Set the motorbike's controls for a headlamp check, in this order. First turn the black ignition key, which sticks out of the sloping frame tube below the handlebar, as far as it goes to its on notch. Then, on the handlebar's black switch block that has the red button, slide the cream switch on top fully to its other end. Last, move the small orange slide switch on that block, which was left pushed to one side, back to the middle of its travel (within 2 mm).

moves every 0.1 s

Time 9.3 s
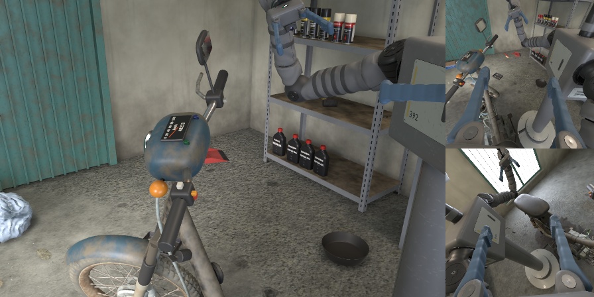C522 R553533516524537410408537491124e566585594 L577538400487526596599510511124e615599342

hold
Re506495509
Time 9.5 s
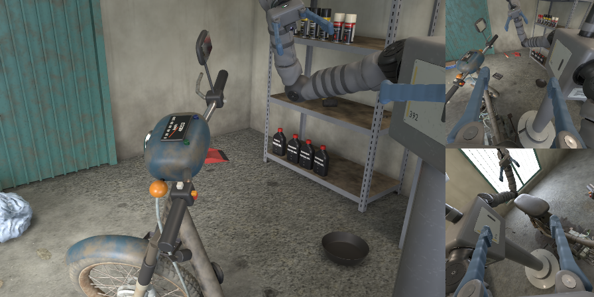C522 R553533516524537410408537491124e566585594 L577538400487526596599510511124e615599342

Re516487522
Re526477534
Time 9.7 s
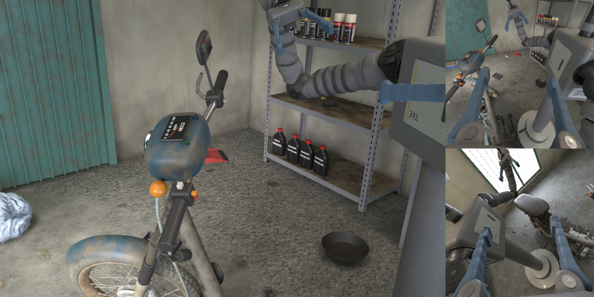C522 R553533516524537410408537491124e568584597 L577538400487526596599510511124e615599342

Re532470539
Re535466539
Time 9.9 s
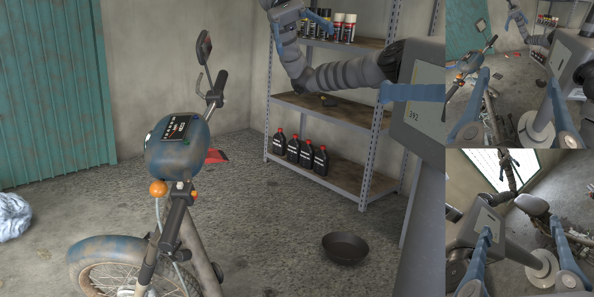C522 R553533516524537410408537491124e572579603 L577538400487526596599510511124e614599342

Re535463536
Re534461532
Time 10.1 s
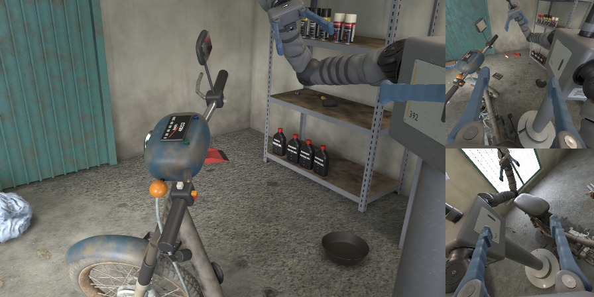C522 R553533516524537410408537491124e578574609 L577538400487526596599510511124e615599342

Re532460527
Re530461523
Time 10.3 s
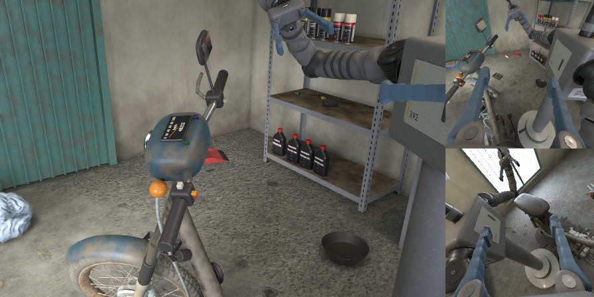C522 R553533515524537410408537491124e583567613 L577538400487526596599510511124e615599342

Re527464518
Re524467514
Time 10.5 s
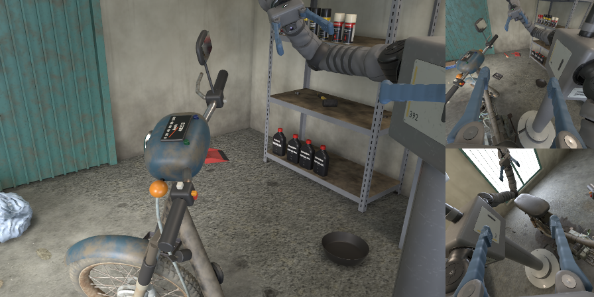C522 R553533515524537410408537491124e587561617 L577538400487526596599510511124e615599342

Re520471511
Re517475508
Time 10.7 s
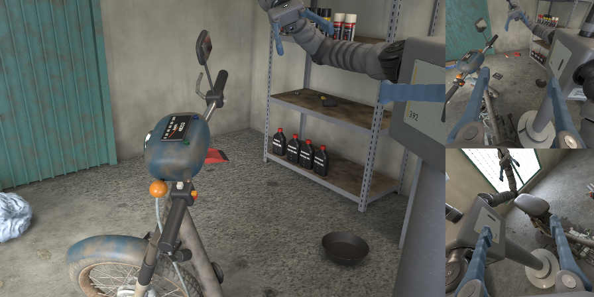C522 R553533515524537410408537491124e590556618 L577538400487526596599510511124e615599342

Re513481506
hold
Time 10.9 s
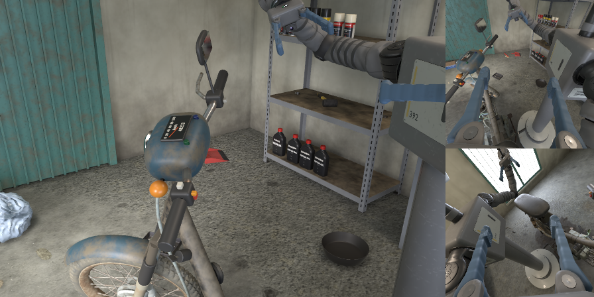C522 R553533516524537410408537491124e593553620 L577538400487526596599510511124e615599342

hold
hold
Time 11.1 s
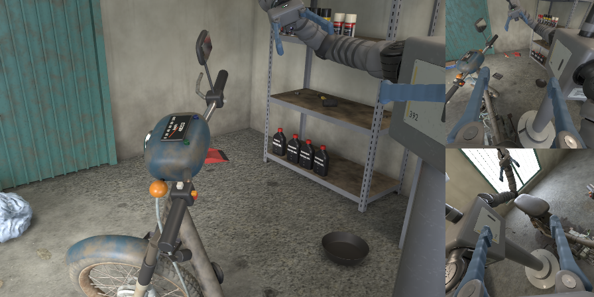C522 R553533516523537410408537491124e594552620 L577538400487526596599510511124e615599342

hold
hold
R493510498499501501460 L498497504499497497460
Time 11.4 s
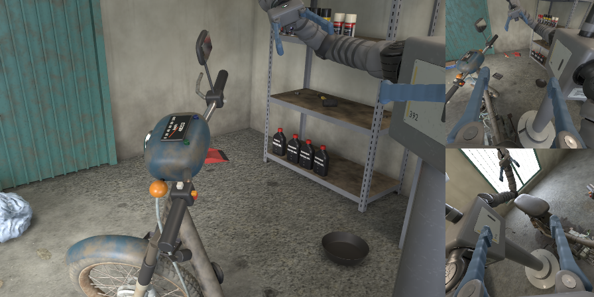C522 R553533516523537410408537491124e594552620 L577538400487526596599510511124e615599342

R485522495498501502460 L496493510498494493460
R474538492496503504460 L492489517496489489460
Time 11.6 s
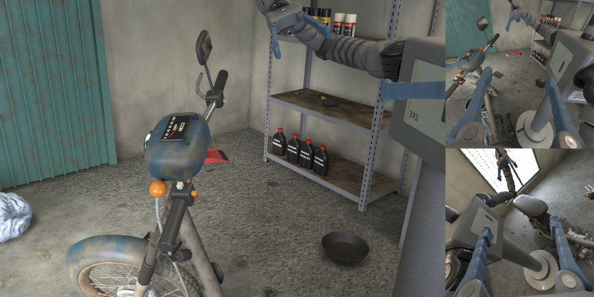C522 R551537515522536409407536491124e594552620 L576537402485527595599506514103e614598341

R467549490495504506500 L489487522495486485460
R463557489495506507460 L485487525495484484460
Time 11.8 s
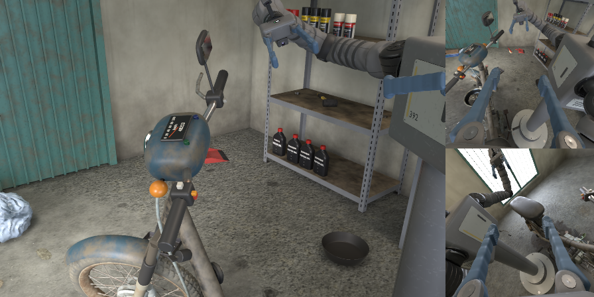C522 R545545513519534408406533492084e594554620 L575534406480532593598498522084e612595340

R463561490495507508460 L481489528495483483460
R464563491495508508460 L476493529495482483460e479468494
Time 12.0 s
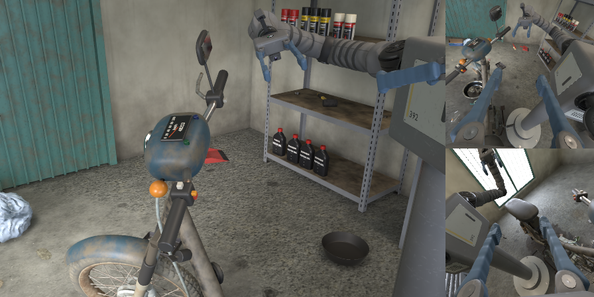C522 R541552512516532407405530494084e594556620 L572533409476536590596492528075e610589338

R466565492495510508500 L472497530495482483460
R468566493495511509500 L467502530495481483460
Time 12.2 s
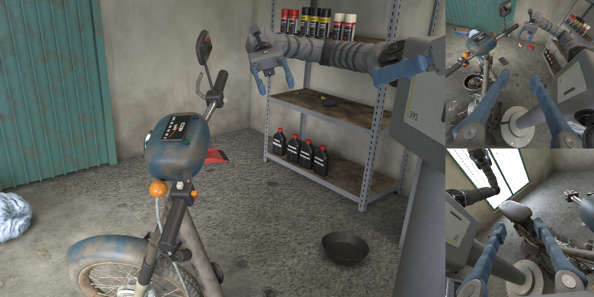C522 R534565510509529405403524498047e595558620 L567532415470543585590482540044e606584337

R470567494495513509500 L462507530495481483460
R472568495496515510500 L457514530495481484460
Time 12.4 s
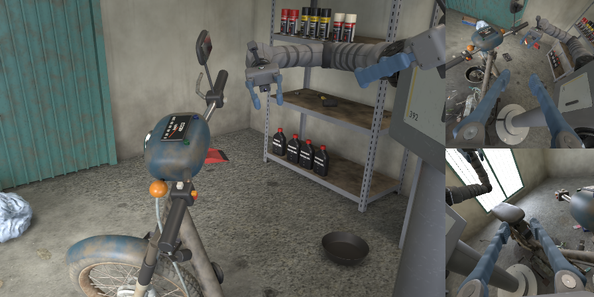C522 R529575509501526404402519504044e596560620 L561533420466548581583475550033e602579337

R474569496497518510500 L452520529495481484460e471479510
R477570496499520511500 L447527528495481485479e469485514
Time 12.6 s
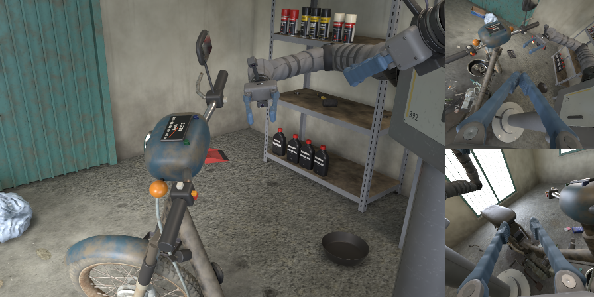C522 R525587508491524403402514513044e597562621 L553537424463554576575470559000e598575338

R479570495500522511500 L444532526495481485500e469489517
R480569492503523510500e504517499 L442537523495481487500e472494518
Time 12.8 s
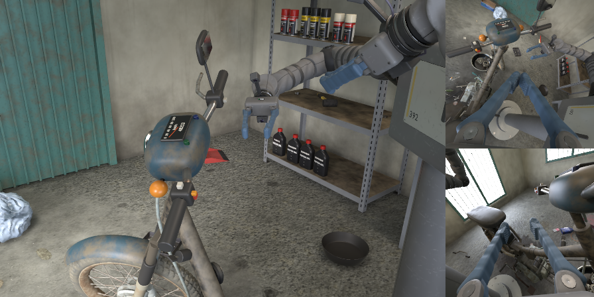C522 R521598507478523405403508524044e599564621 L544542429460559570566465567000e593573341

R479567489505524509500e499524495 L442541520495482488500e474498519
R476565485508524508500 L443544517495483490500
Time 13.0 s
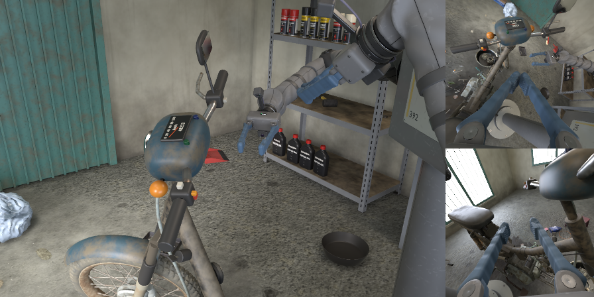C522 R518609505465524410407503537044e599568620 L535548432458564564557463574000e589572344

R473564481510524507500 L444547514495484491500
R471559478512522505500 L447547511495485493500
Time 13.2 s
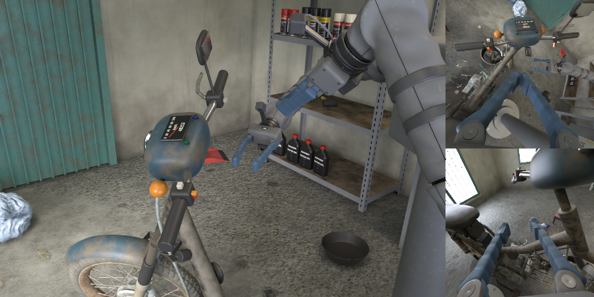C522 R514619502453527416413497548044e597573618 L526555434456568559548462579000e585572346

R469554476513519503500e458521475 L450547509495486494500
R466552475515518502500e449517469 L452548507495487495500
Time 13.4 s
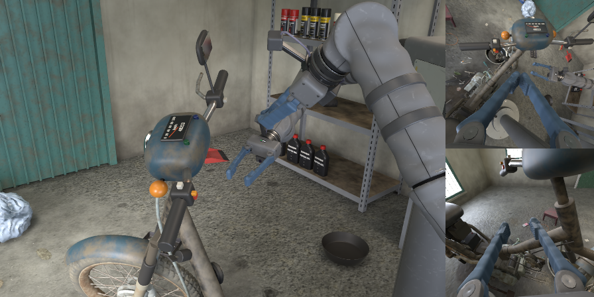C522 R508627498444531423418492557044e590577614 L518562435454571554541463584000e583573349

R463554474517516500500e444518462 L451551505495487495500
R460553472520515498500e438515453 L450554504496487496500
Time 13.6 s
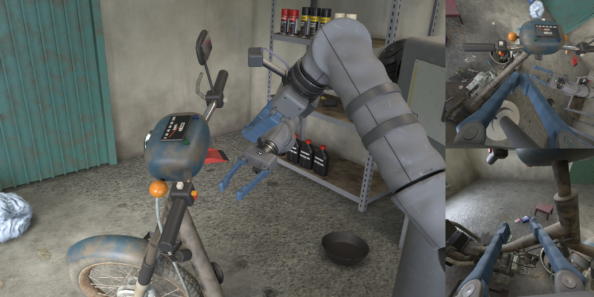C522 R503636494437538432423487563044e582581609 L511570436453574548534464587000e580575352

R457550471522515496500 L450556502496488497500
R456547470523514495500 L454553502496489498500
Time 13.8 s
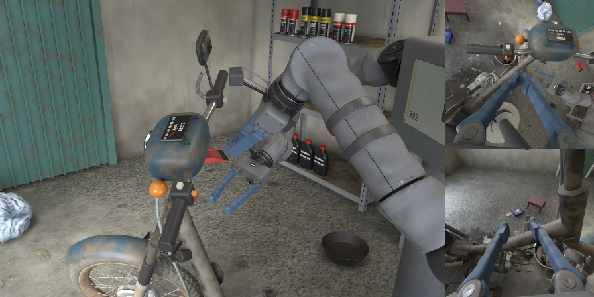C522 R496644489433546442428481567044e573583601 L503579437451576544527465590000e578577355

R455544469523513494500 L460548501497490498500
R455540470523513493500 L468540501497492499500
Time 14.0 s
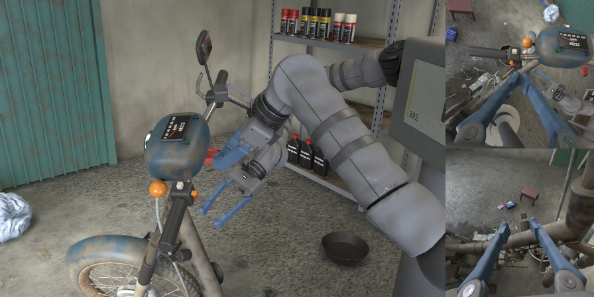C522 R488652484431555453432474569044e563585591 L496586437450577540522467592000e577580358

R456536470522513492500 L475532500498493499500e496507509
R459530474521512492500 L484521500e498501504
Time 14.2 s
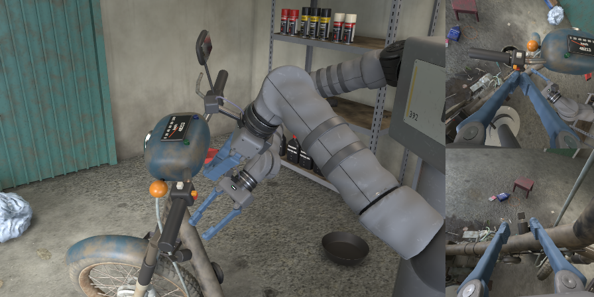C522 R481657480431563465436469570044e554586579 L492591437449578537518468593000e576582360

R463525478519510493500 L491512500
R469518483515509494500
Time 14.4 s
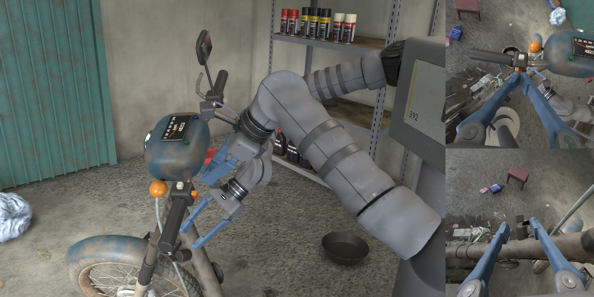C522 R475661476432569475438464570044e548585568 L491593437449578536517468593000e576581360

R476514488512507495500
R484508492 L500500500
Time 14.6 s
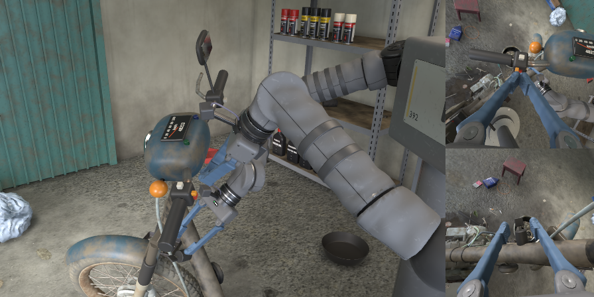C522 R472664474433572482440461570044e545585559 L491593437449578536517468593000e576581360

R492504496504503498500
hold
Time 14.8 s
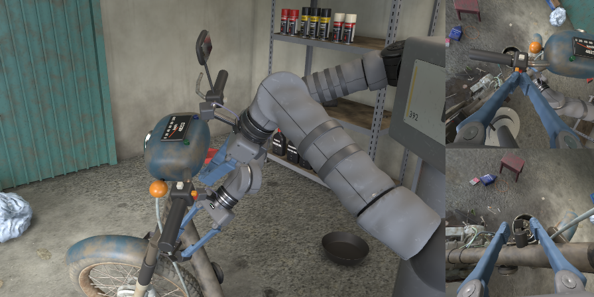C522 R470664474433573485441460570044e544585555 L491593437449578536517468593000e576581360

hold
hold
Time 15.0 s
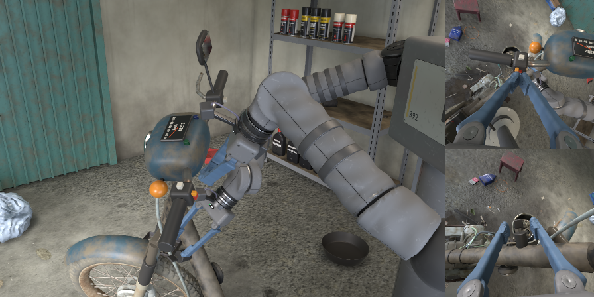C522 R470664473433573485441460570044e544585555 L491593437449578536517468593000e576581360

R498503500498499498500
R497506500496498497500
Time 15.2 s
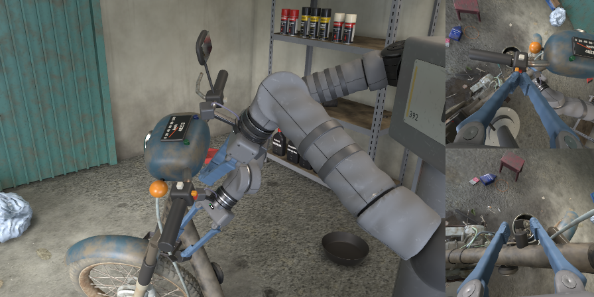C522 R470665473434573484440461570044e544585555 L491593437449578536517468593000e576581360

R494510501494496495500
R493512500492495494500
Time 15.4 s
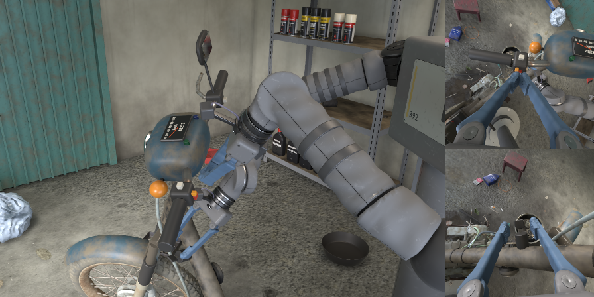C522 R469666473436575481438465570044e544585555 L491593437449578536517468593000e576581360

R492514500491494493500
R492515500491495492500
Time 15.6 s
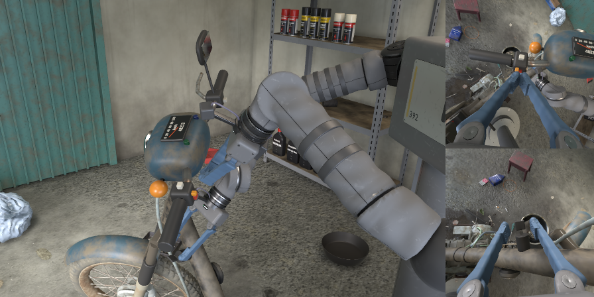C522 R468669473440576475434471570044e544584556 L491593437449578536517468593000e576581360

R492515499492495493500
R491514498493496494500
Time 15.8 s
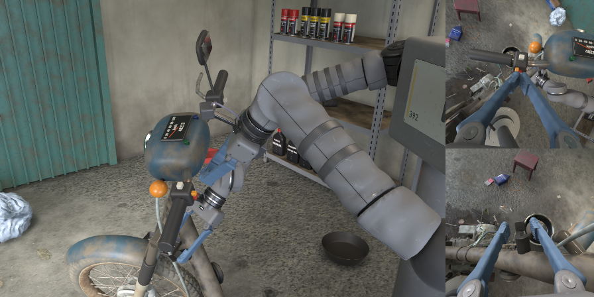C522 R467671473444577470431477569044e544584556 L491593437449578536517468593000e576581360

R492512497
R493510497
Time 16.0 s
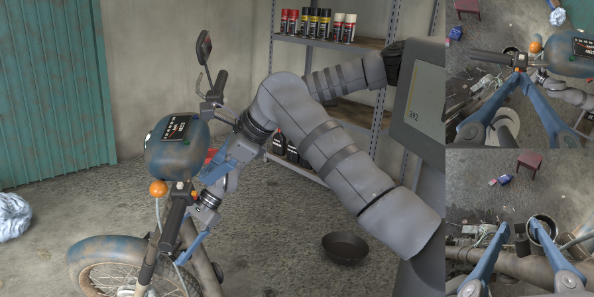C522 R465673473446577467430480569044e543584555 L491593437449578536517468593000e576581360

hold
R498504498
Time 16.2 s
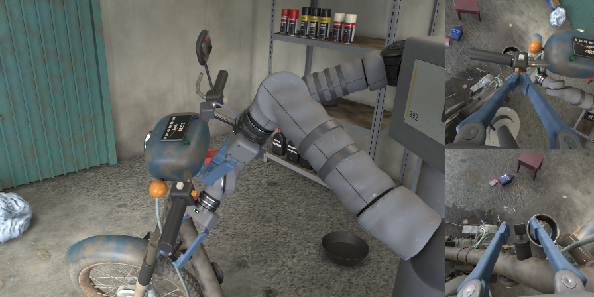C522 R465674472446577467430481569044e543584554 L491593437449578536517468593000e576581360

hold
R499500500500500500460
R500500500500500500460
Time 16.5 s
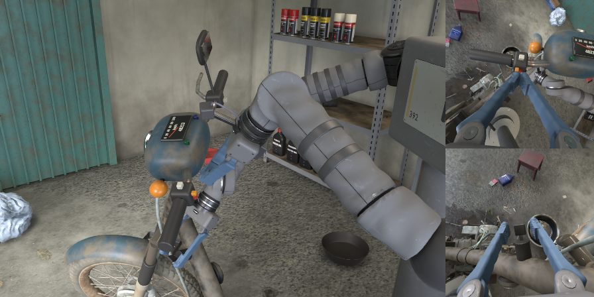C522 R464674472446577467430481569044e543585554 L491593437449578536517468593000e576581360

R500500500500500500460
hold
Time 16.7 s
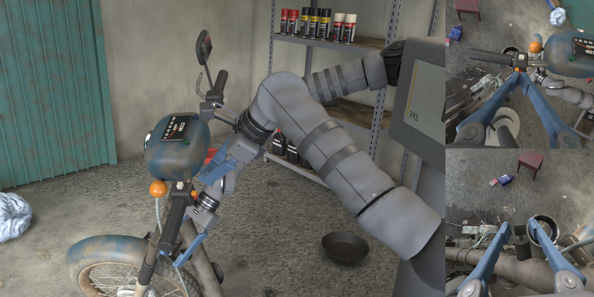C522 R464674472446577467430481569028e543585554 L491593437449578536517468593000e576581360

R500500501500500500472
R500500501
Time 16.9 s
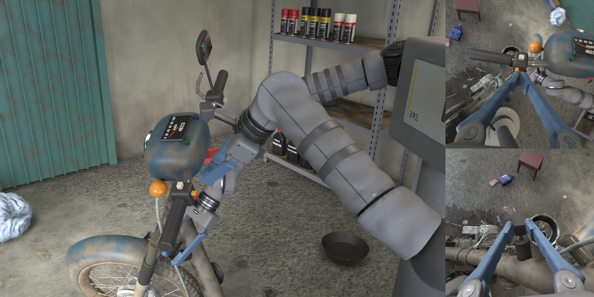C522 R464674472446577467430481569023e543585553 L491593437449578536517468593000e576581360

R500500501501500501500
R500500501502501503500
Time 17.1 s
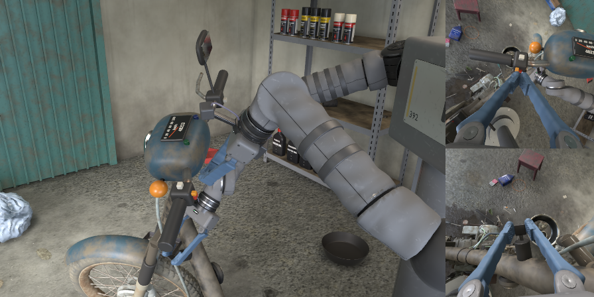C522 R464674472446577467430481569023e543585553 L491593437449578536517468593000e576581360

R500500501505503507500
R500500501508504511500 L500500500
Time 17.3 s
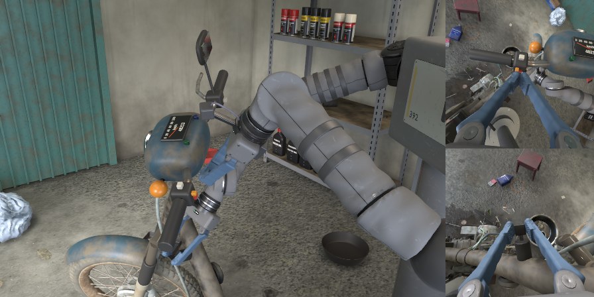C522 R464674472444577469431478569023e544586553 L491593437449578536517468593000e576581360

R499500501511506515500
R499500501512506517500
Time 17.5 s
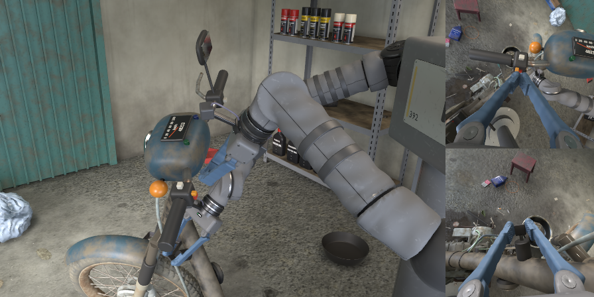C522 R464674472438574474435470570023e545588552 L491593437449578536517468593000e576581360

R499500502513507519500
R499500502513506519500
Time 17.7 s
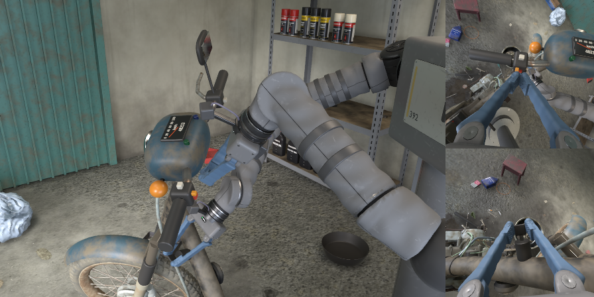C522 R464674472430569482441459570023e546592550 L491593437449578536517468593000e576581360

R499499502513506519500
R499499502513506519500
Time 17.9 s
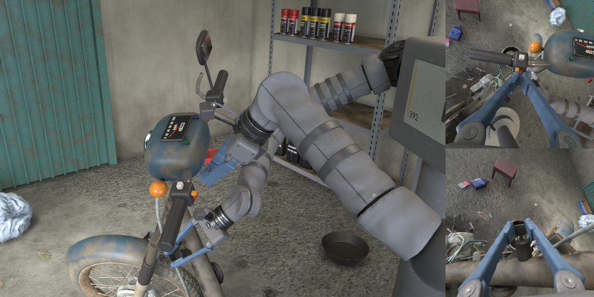C522 R464674472424564488447450569023e548596546 L491593437449578536517468593000e576581360

R499499502514506519500
R498499502514506519500
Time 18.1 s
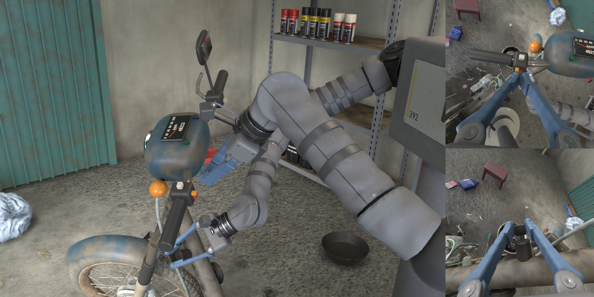C522 R464674472416555497457438566023e549600542 L491593437449578536517468593000e576581360

R498499502514506519500
R498499502514505519500
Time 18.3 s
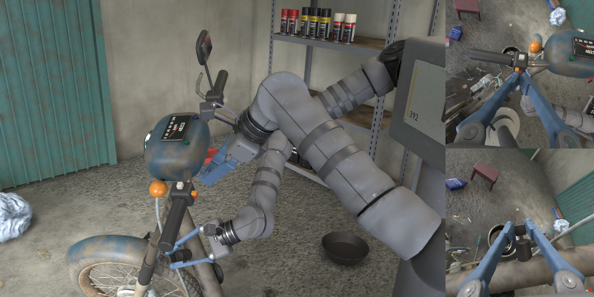C522 R464674472411546504466430562023e551604537 L491593437449578536517468593000e576581360

R498499502514505519500
R498499502514505519500
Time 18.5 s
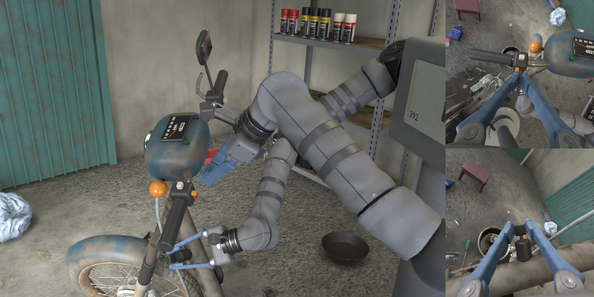C522 R464674472407536510476422558023e554607531 L491593437449578536517468593000e576581360

R498499502515505518500
R498499502514505516500
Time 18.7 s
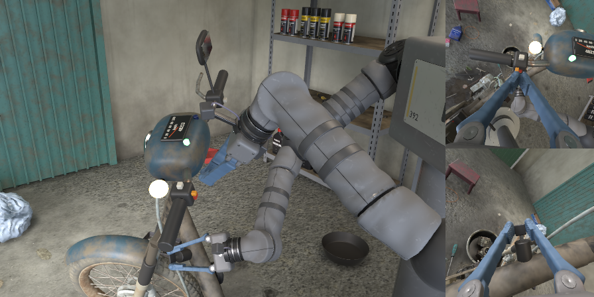C522 R464674472405526515486416552023e557610525 L491593437449578536517468593000e576581360

R498499502512504514500
R498499502510503511500
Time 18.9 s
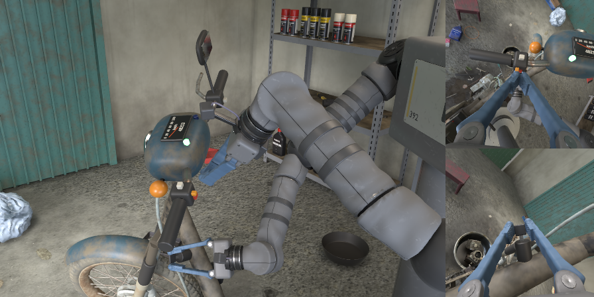C522 R464674472403516520495412546023e560613517 L491593437449578536517468593000e576581360

R498498502507502509517
R498498502505501505500
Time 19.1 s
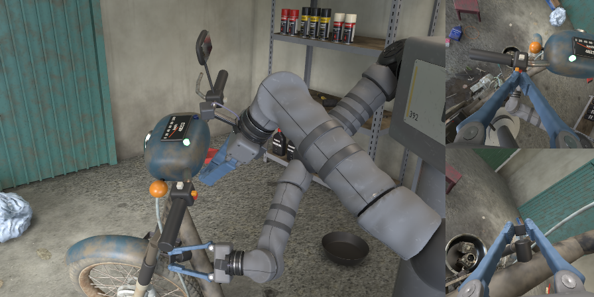C522 R464674472403511522499410543023e563614512 L491593437449578536517468593000e576581360

hold
hold
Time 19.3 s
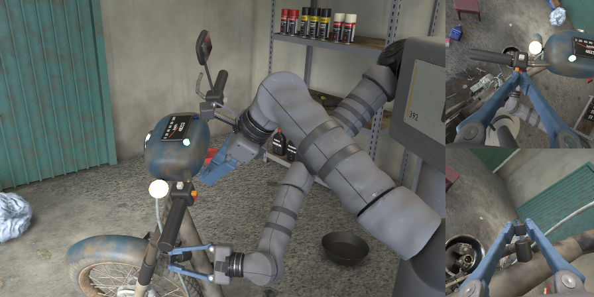C522 R464674472403509522501409542023e564614510 L491593437449578536517468593000e576581360

hold
hold
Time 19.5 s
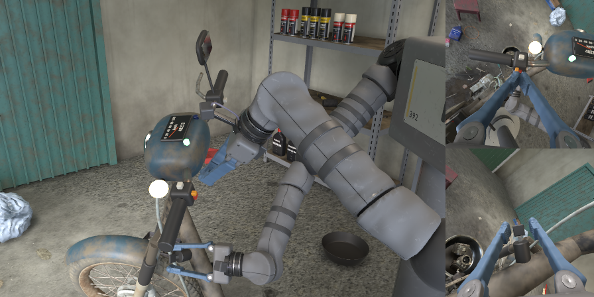C522 R464673473403508522502409541040e564614510 L491593437449578536517468593000e576581360

hold
hold
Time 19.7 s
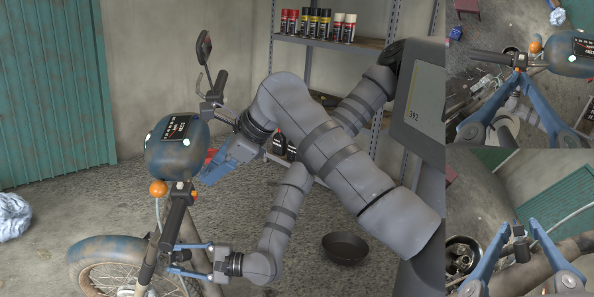C522 R464673473403508522502409540040e564614510 L491593437449578536517468593000e576581360

R509499498500500500510 L495502502
R519497496500500500530 L490505503
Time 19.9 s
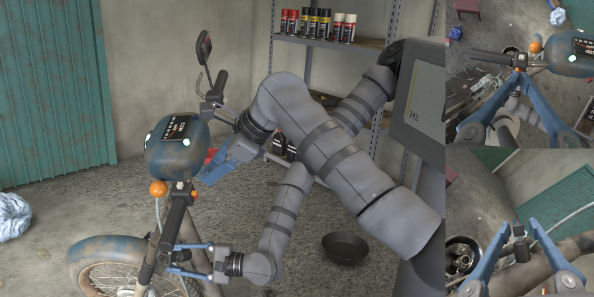C522 R464673473403508522502409540040e564614510 L491593437449578536517468593000e576581360

R532495493498499499500 L483509506
R540491492496498496540 L477511508
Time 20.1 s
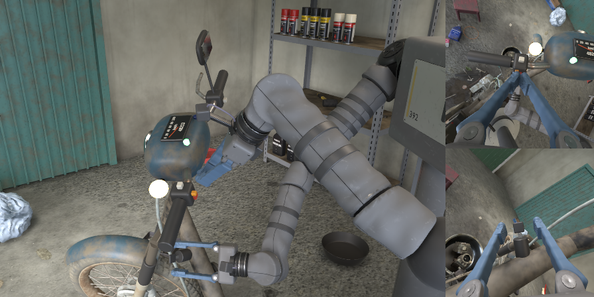C522 R469673472403508522502409541070e564615514 L488594438449578536517468593000e575582362

R545488492493497492520 L473511508
R546484493490495489523e494501554 L472510508
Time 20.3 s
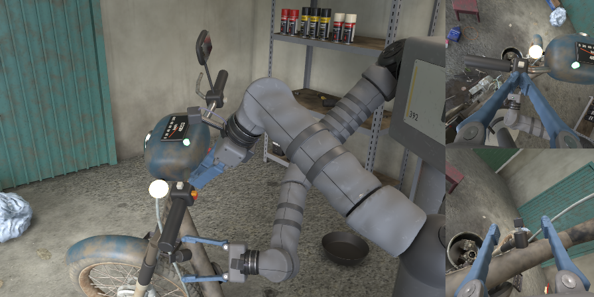C522 R474672471403511521499409543090e563616522 L485596439449578536517468593000e573582364

R546483494488494487500 L476507507
R544482494487493486518 L481505505
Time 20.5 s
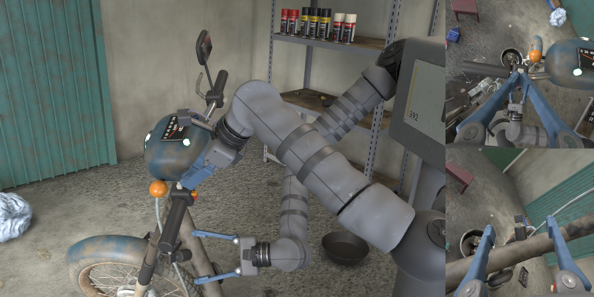C522 R483669469403521516490413549110e562616531 L480598440449578536517468593000e571582367

R541484495488494486500 L485503504
R536485495489495488500 L489502503
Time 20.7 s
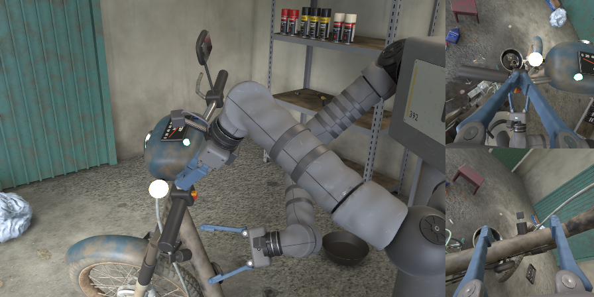C522 R490666468405529511481418554124e562616539 L478598441449578536517468593000e570582369

R528489496492496490500 L490502502
R521492497494497493500 L491502502
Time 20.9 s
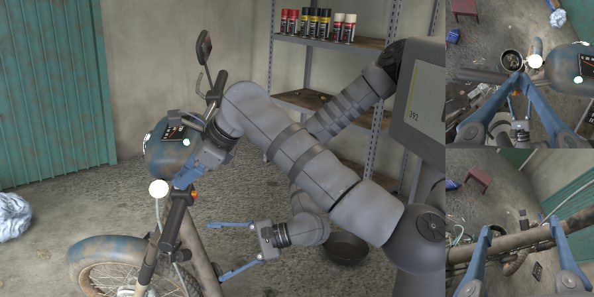C522 R495664468407536506474423558124e562616543 L476598441449578536517468593000e569581370

R513495498496498496500
hold
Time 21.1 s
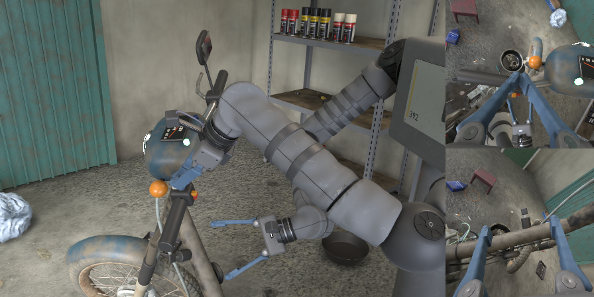C522 R498663467408539504471425560124e563616545 L475598441449578536517468593000e568581370

L497501501
hold
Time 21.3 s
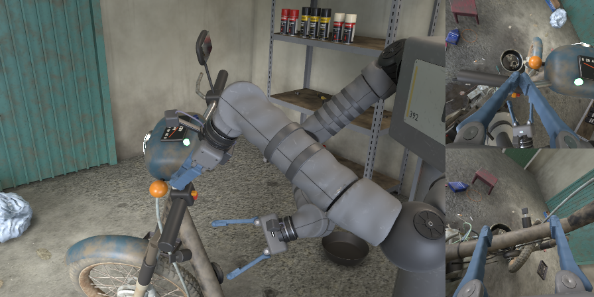C522 R498662467408539504471426560124e563616546 L475598441449578536517468593000e568581370

R500500500
hold
L500500500
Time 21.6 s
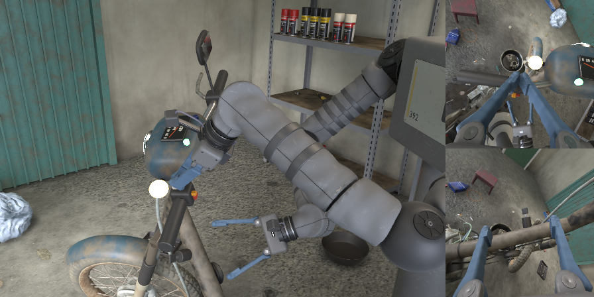C522 R498662467408539504471426560124e563616546 L475598441449578536517468593000e568581370

L505498498
L512497495500500500516
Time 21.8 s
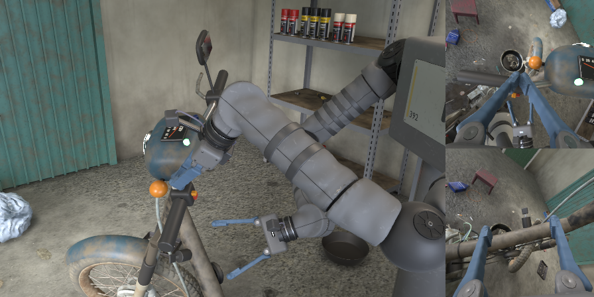C522 R498662467408539504471426560124e563616546 L475598441449578536517468593000e569581370

L521495492
L526497490
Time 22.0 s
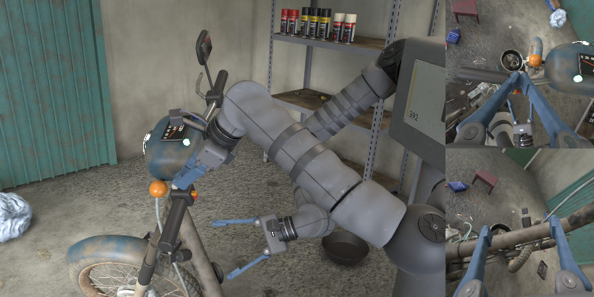C522 R498662467408539504471426560124e563616546 L478598440449578536517468593000e570581368

L529501491
L526509494
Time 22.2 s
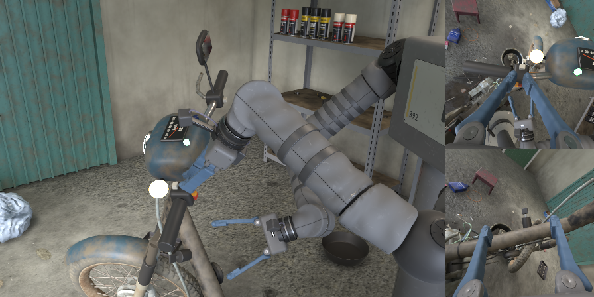C522 R498662467408539503471426560124e563616546 L482597439449578536517468593022e572582365

L519517499
L510520503
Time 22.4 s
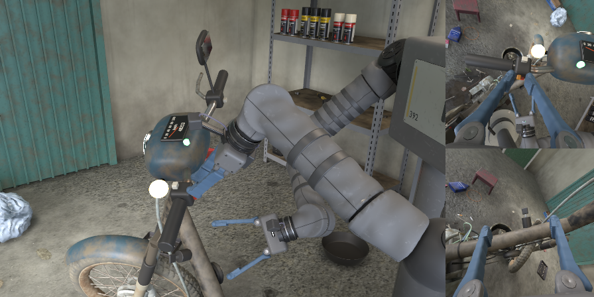C522 R498662467408539503471426560124e563616546 L485598438449578536517468593022e575584362

L503519505
L499512505
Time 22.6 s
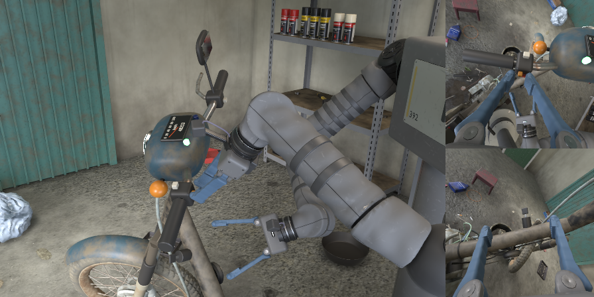C522 R498662467408539504471426560124e563616546 L487602439449578536517468593022e576586362

L499506506
L500501507
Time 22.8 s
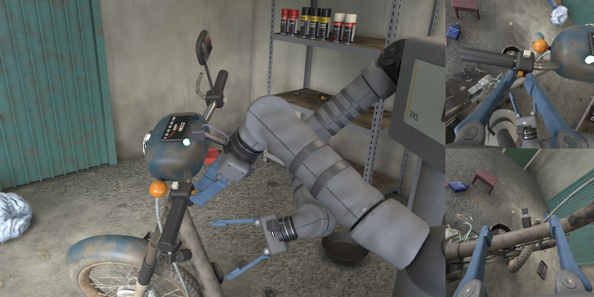C522 R498662467408539504471426560124e563616546 L487604439449578536517468593022e576586363

L501498508
L501497509
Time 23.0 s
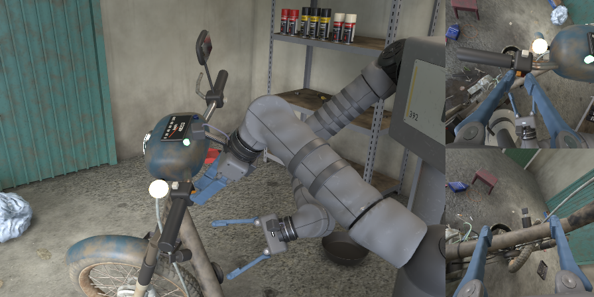C522 R498662467408539504471426560124e563616546 L487604441449578536517468593022e575586364

L501497508
L501497508
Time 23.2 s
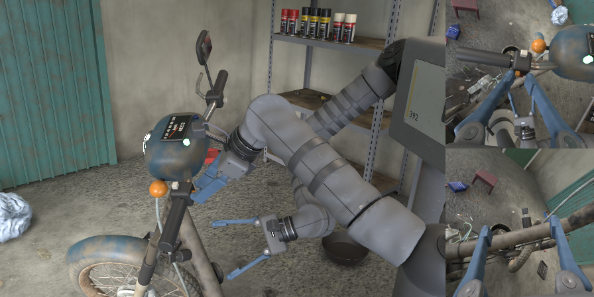C522 R498662467408539504471426560124e563616546 L487604441449578536516468593023e575586364

hold
R500500500 L501498504
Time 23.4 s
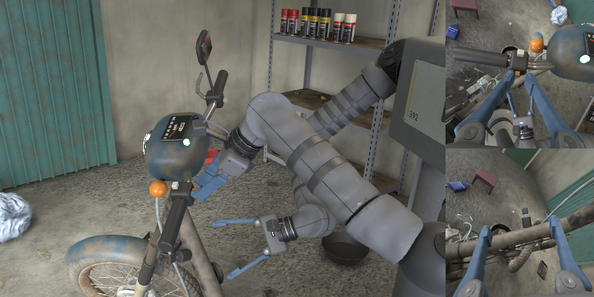C522 R498662467408539504471426560124e563616546 L487603443449578536517468593022e574586365

hold
R500500500
hold
L501499501500500500504
L502499497
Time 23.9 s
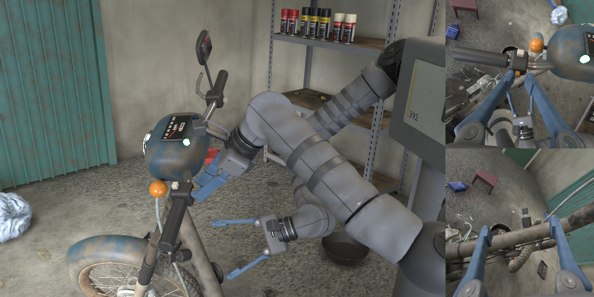C522 R498663467408539504471426560124e563616546 L487603443449578536517468593022e574586365

L504497493500500500540
L508491489500501501540
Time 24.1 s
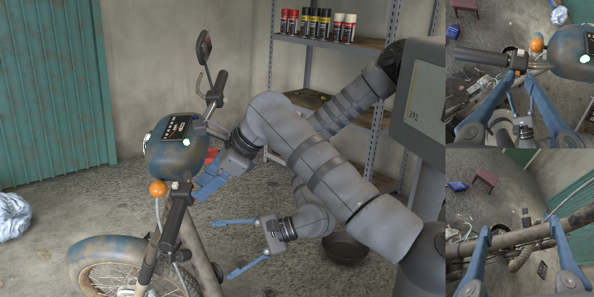C522 R498663467408539504471426560124e563616546 L487603442449578536517468593022e574586364

L511484487500500500540
L517475486500500500540
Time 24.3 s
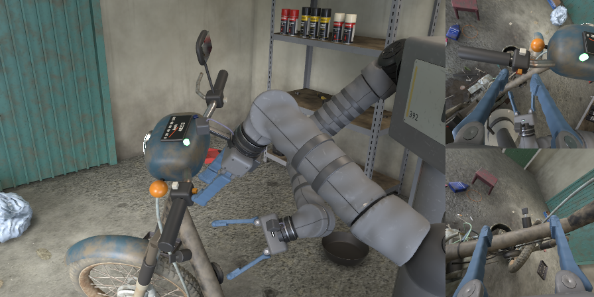C522 R498663467408539504471426560124e563616546 L489601440449578536517468593062e576585362

L522467484500500500540
L526463482500500500540
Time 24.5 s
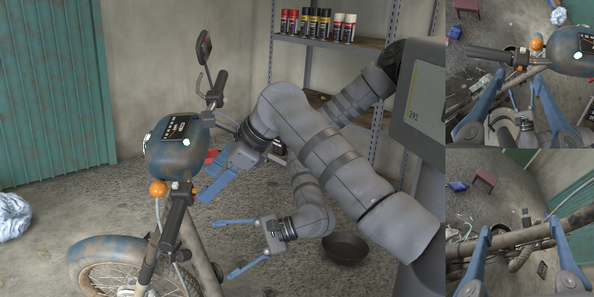C522 R498663467408539504471426560124e563616546 L492596438449578536517468593062e577582359

L527462481500500500540
L525464483500500500540
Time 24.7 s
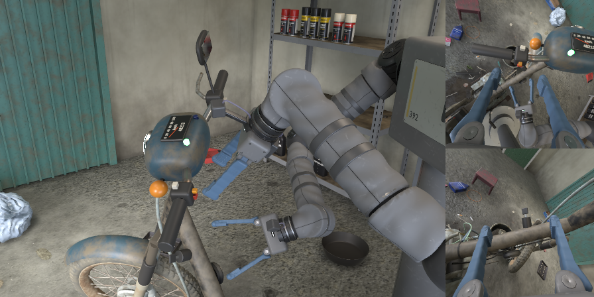C522 R498662467408539503471426560124e563616546 L496592436448578536517468593080e578579356

L522468485500500499530
L518475488
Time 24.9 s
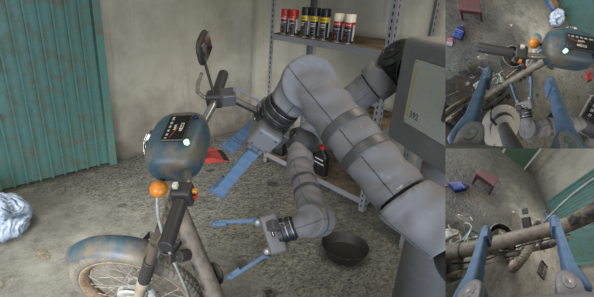C522 R498662467408539503471426560124e563616546 L500585432448578536517468593124e580576353

L513481491
L508489494
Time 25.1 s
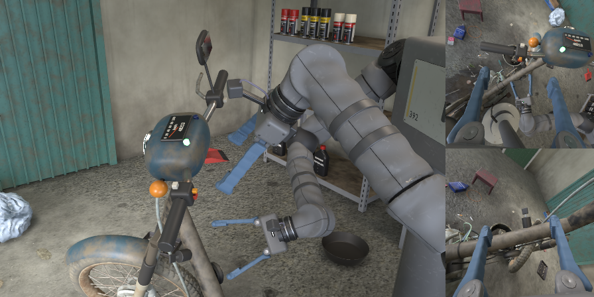C522 R498662467408539504471426560124e563616546 L503581430449578536517468593124e581574351

hold
hold
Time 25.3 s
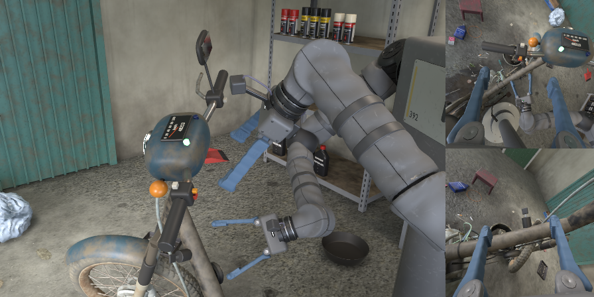C522 R498662467408539504471426560124e563616546 L504580430449578536517468593124e581573350

hold
hold
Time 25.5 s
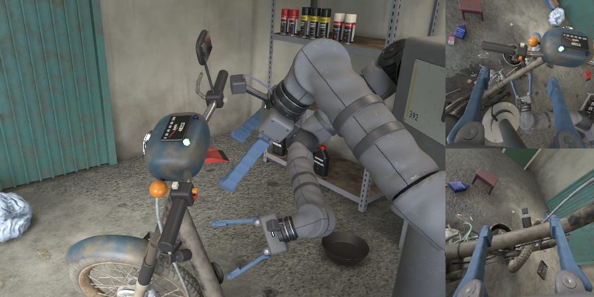C522 R498662467408539504471426560124e563616546 L504580430449578536517468593124e581573350

hold
hold
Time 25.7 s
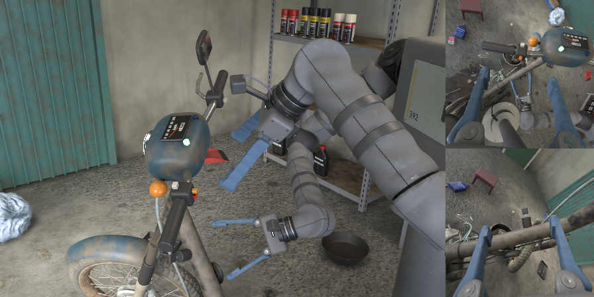C522 R498663467408539504471426560124e563616546 L504580430449578536517468593124e581573350

hold
hold
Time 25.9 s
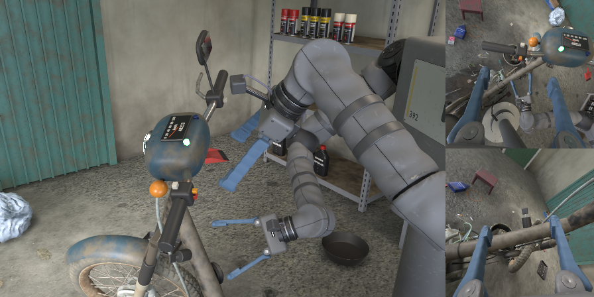C522 R498663467408539504471426560124e563616546 L504580430449578536517468593124e581573350

hold
hold
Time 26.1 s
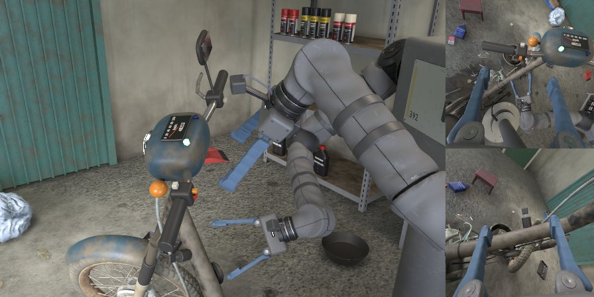C522 R498663467408539504471426560124e563616546 L504580430449578536517468593124e581573350

done
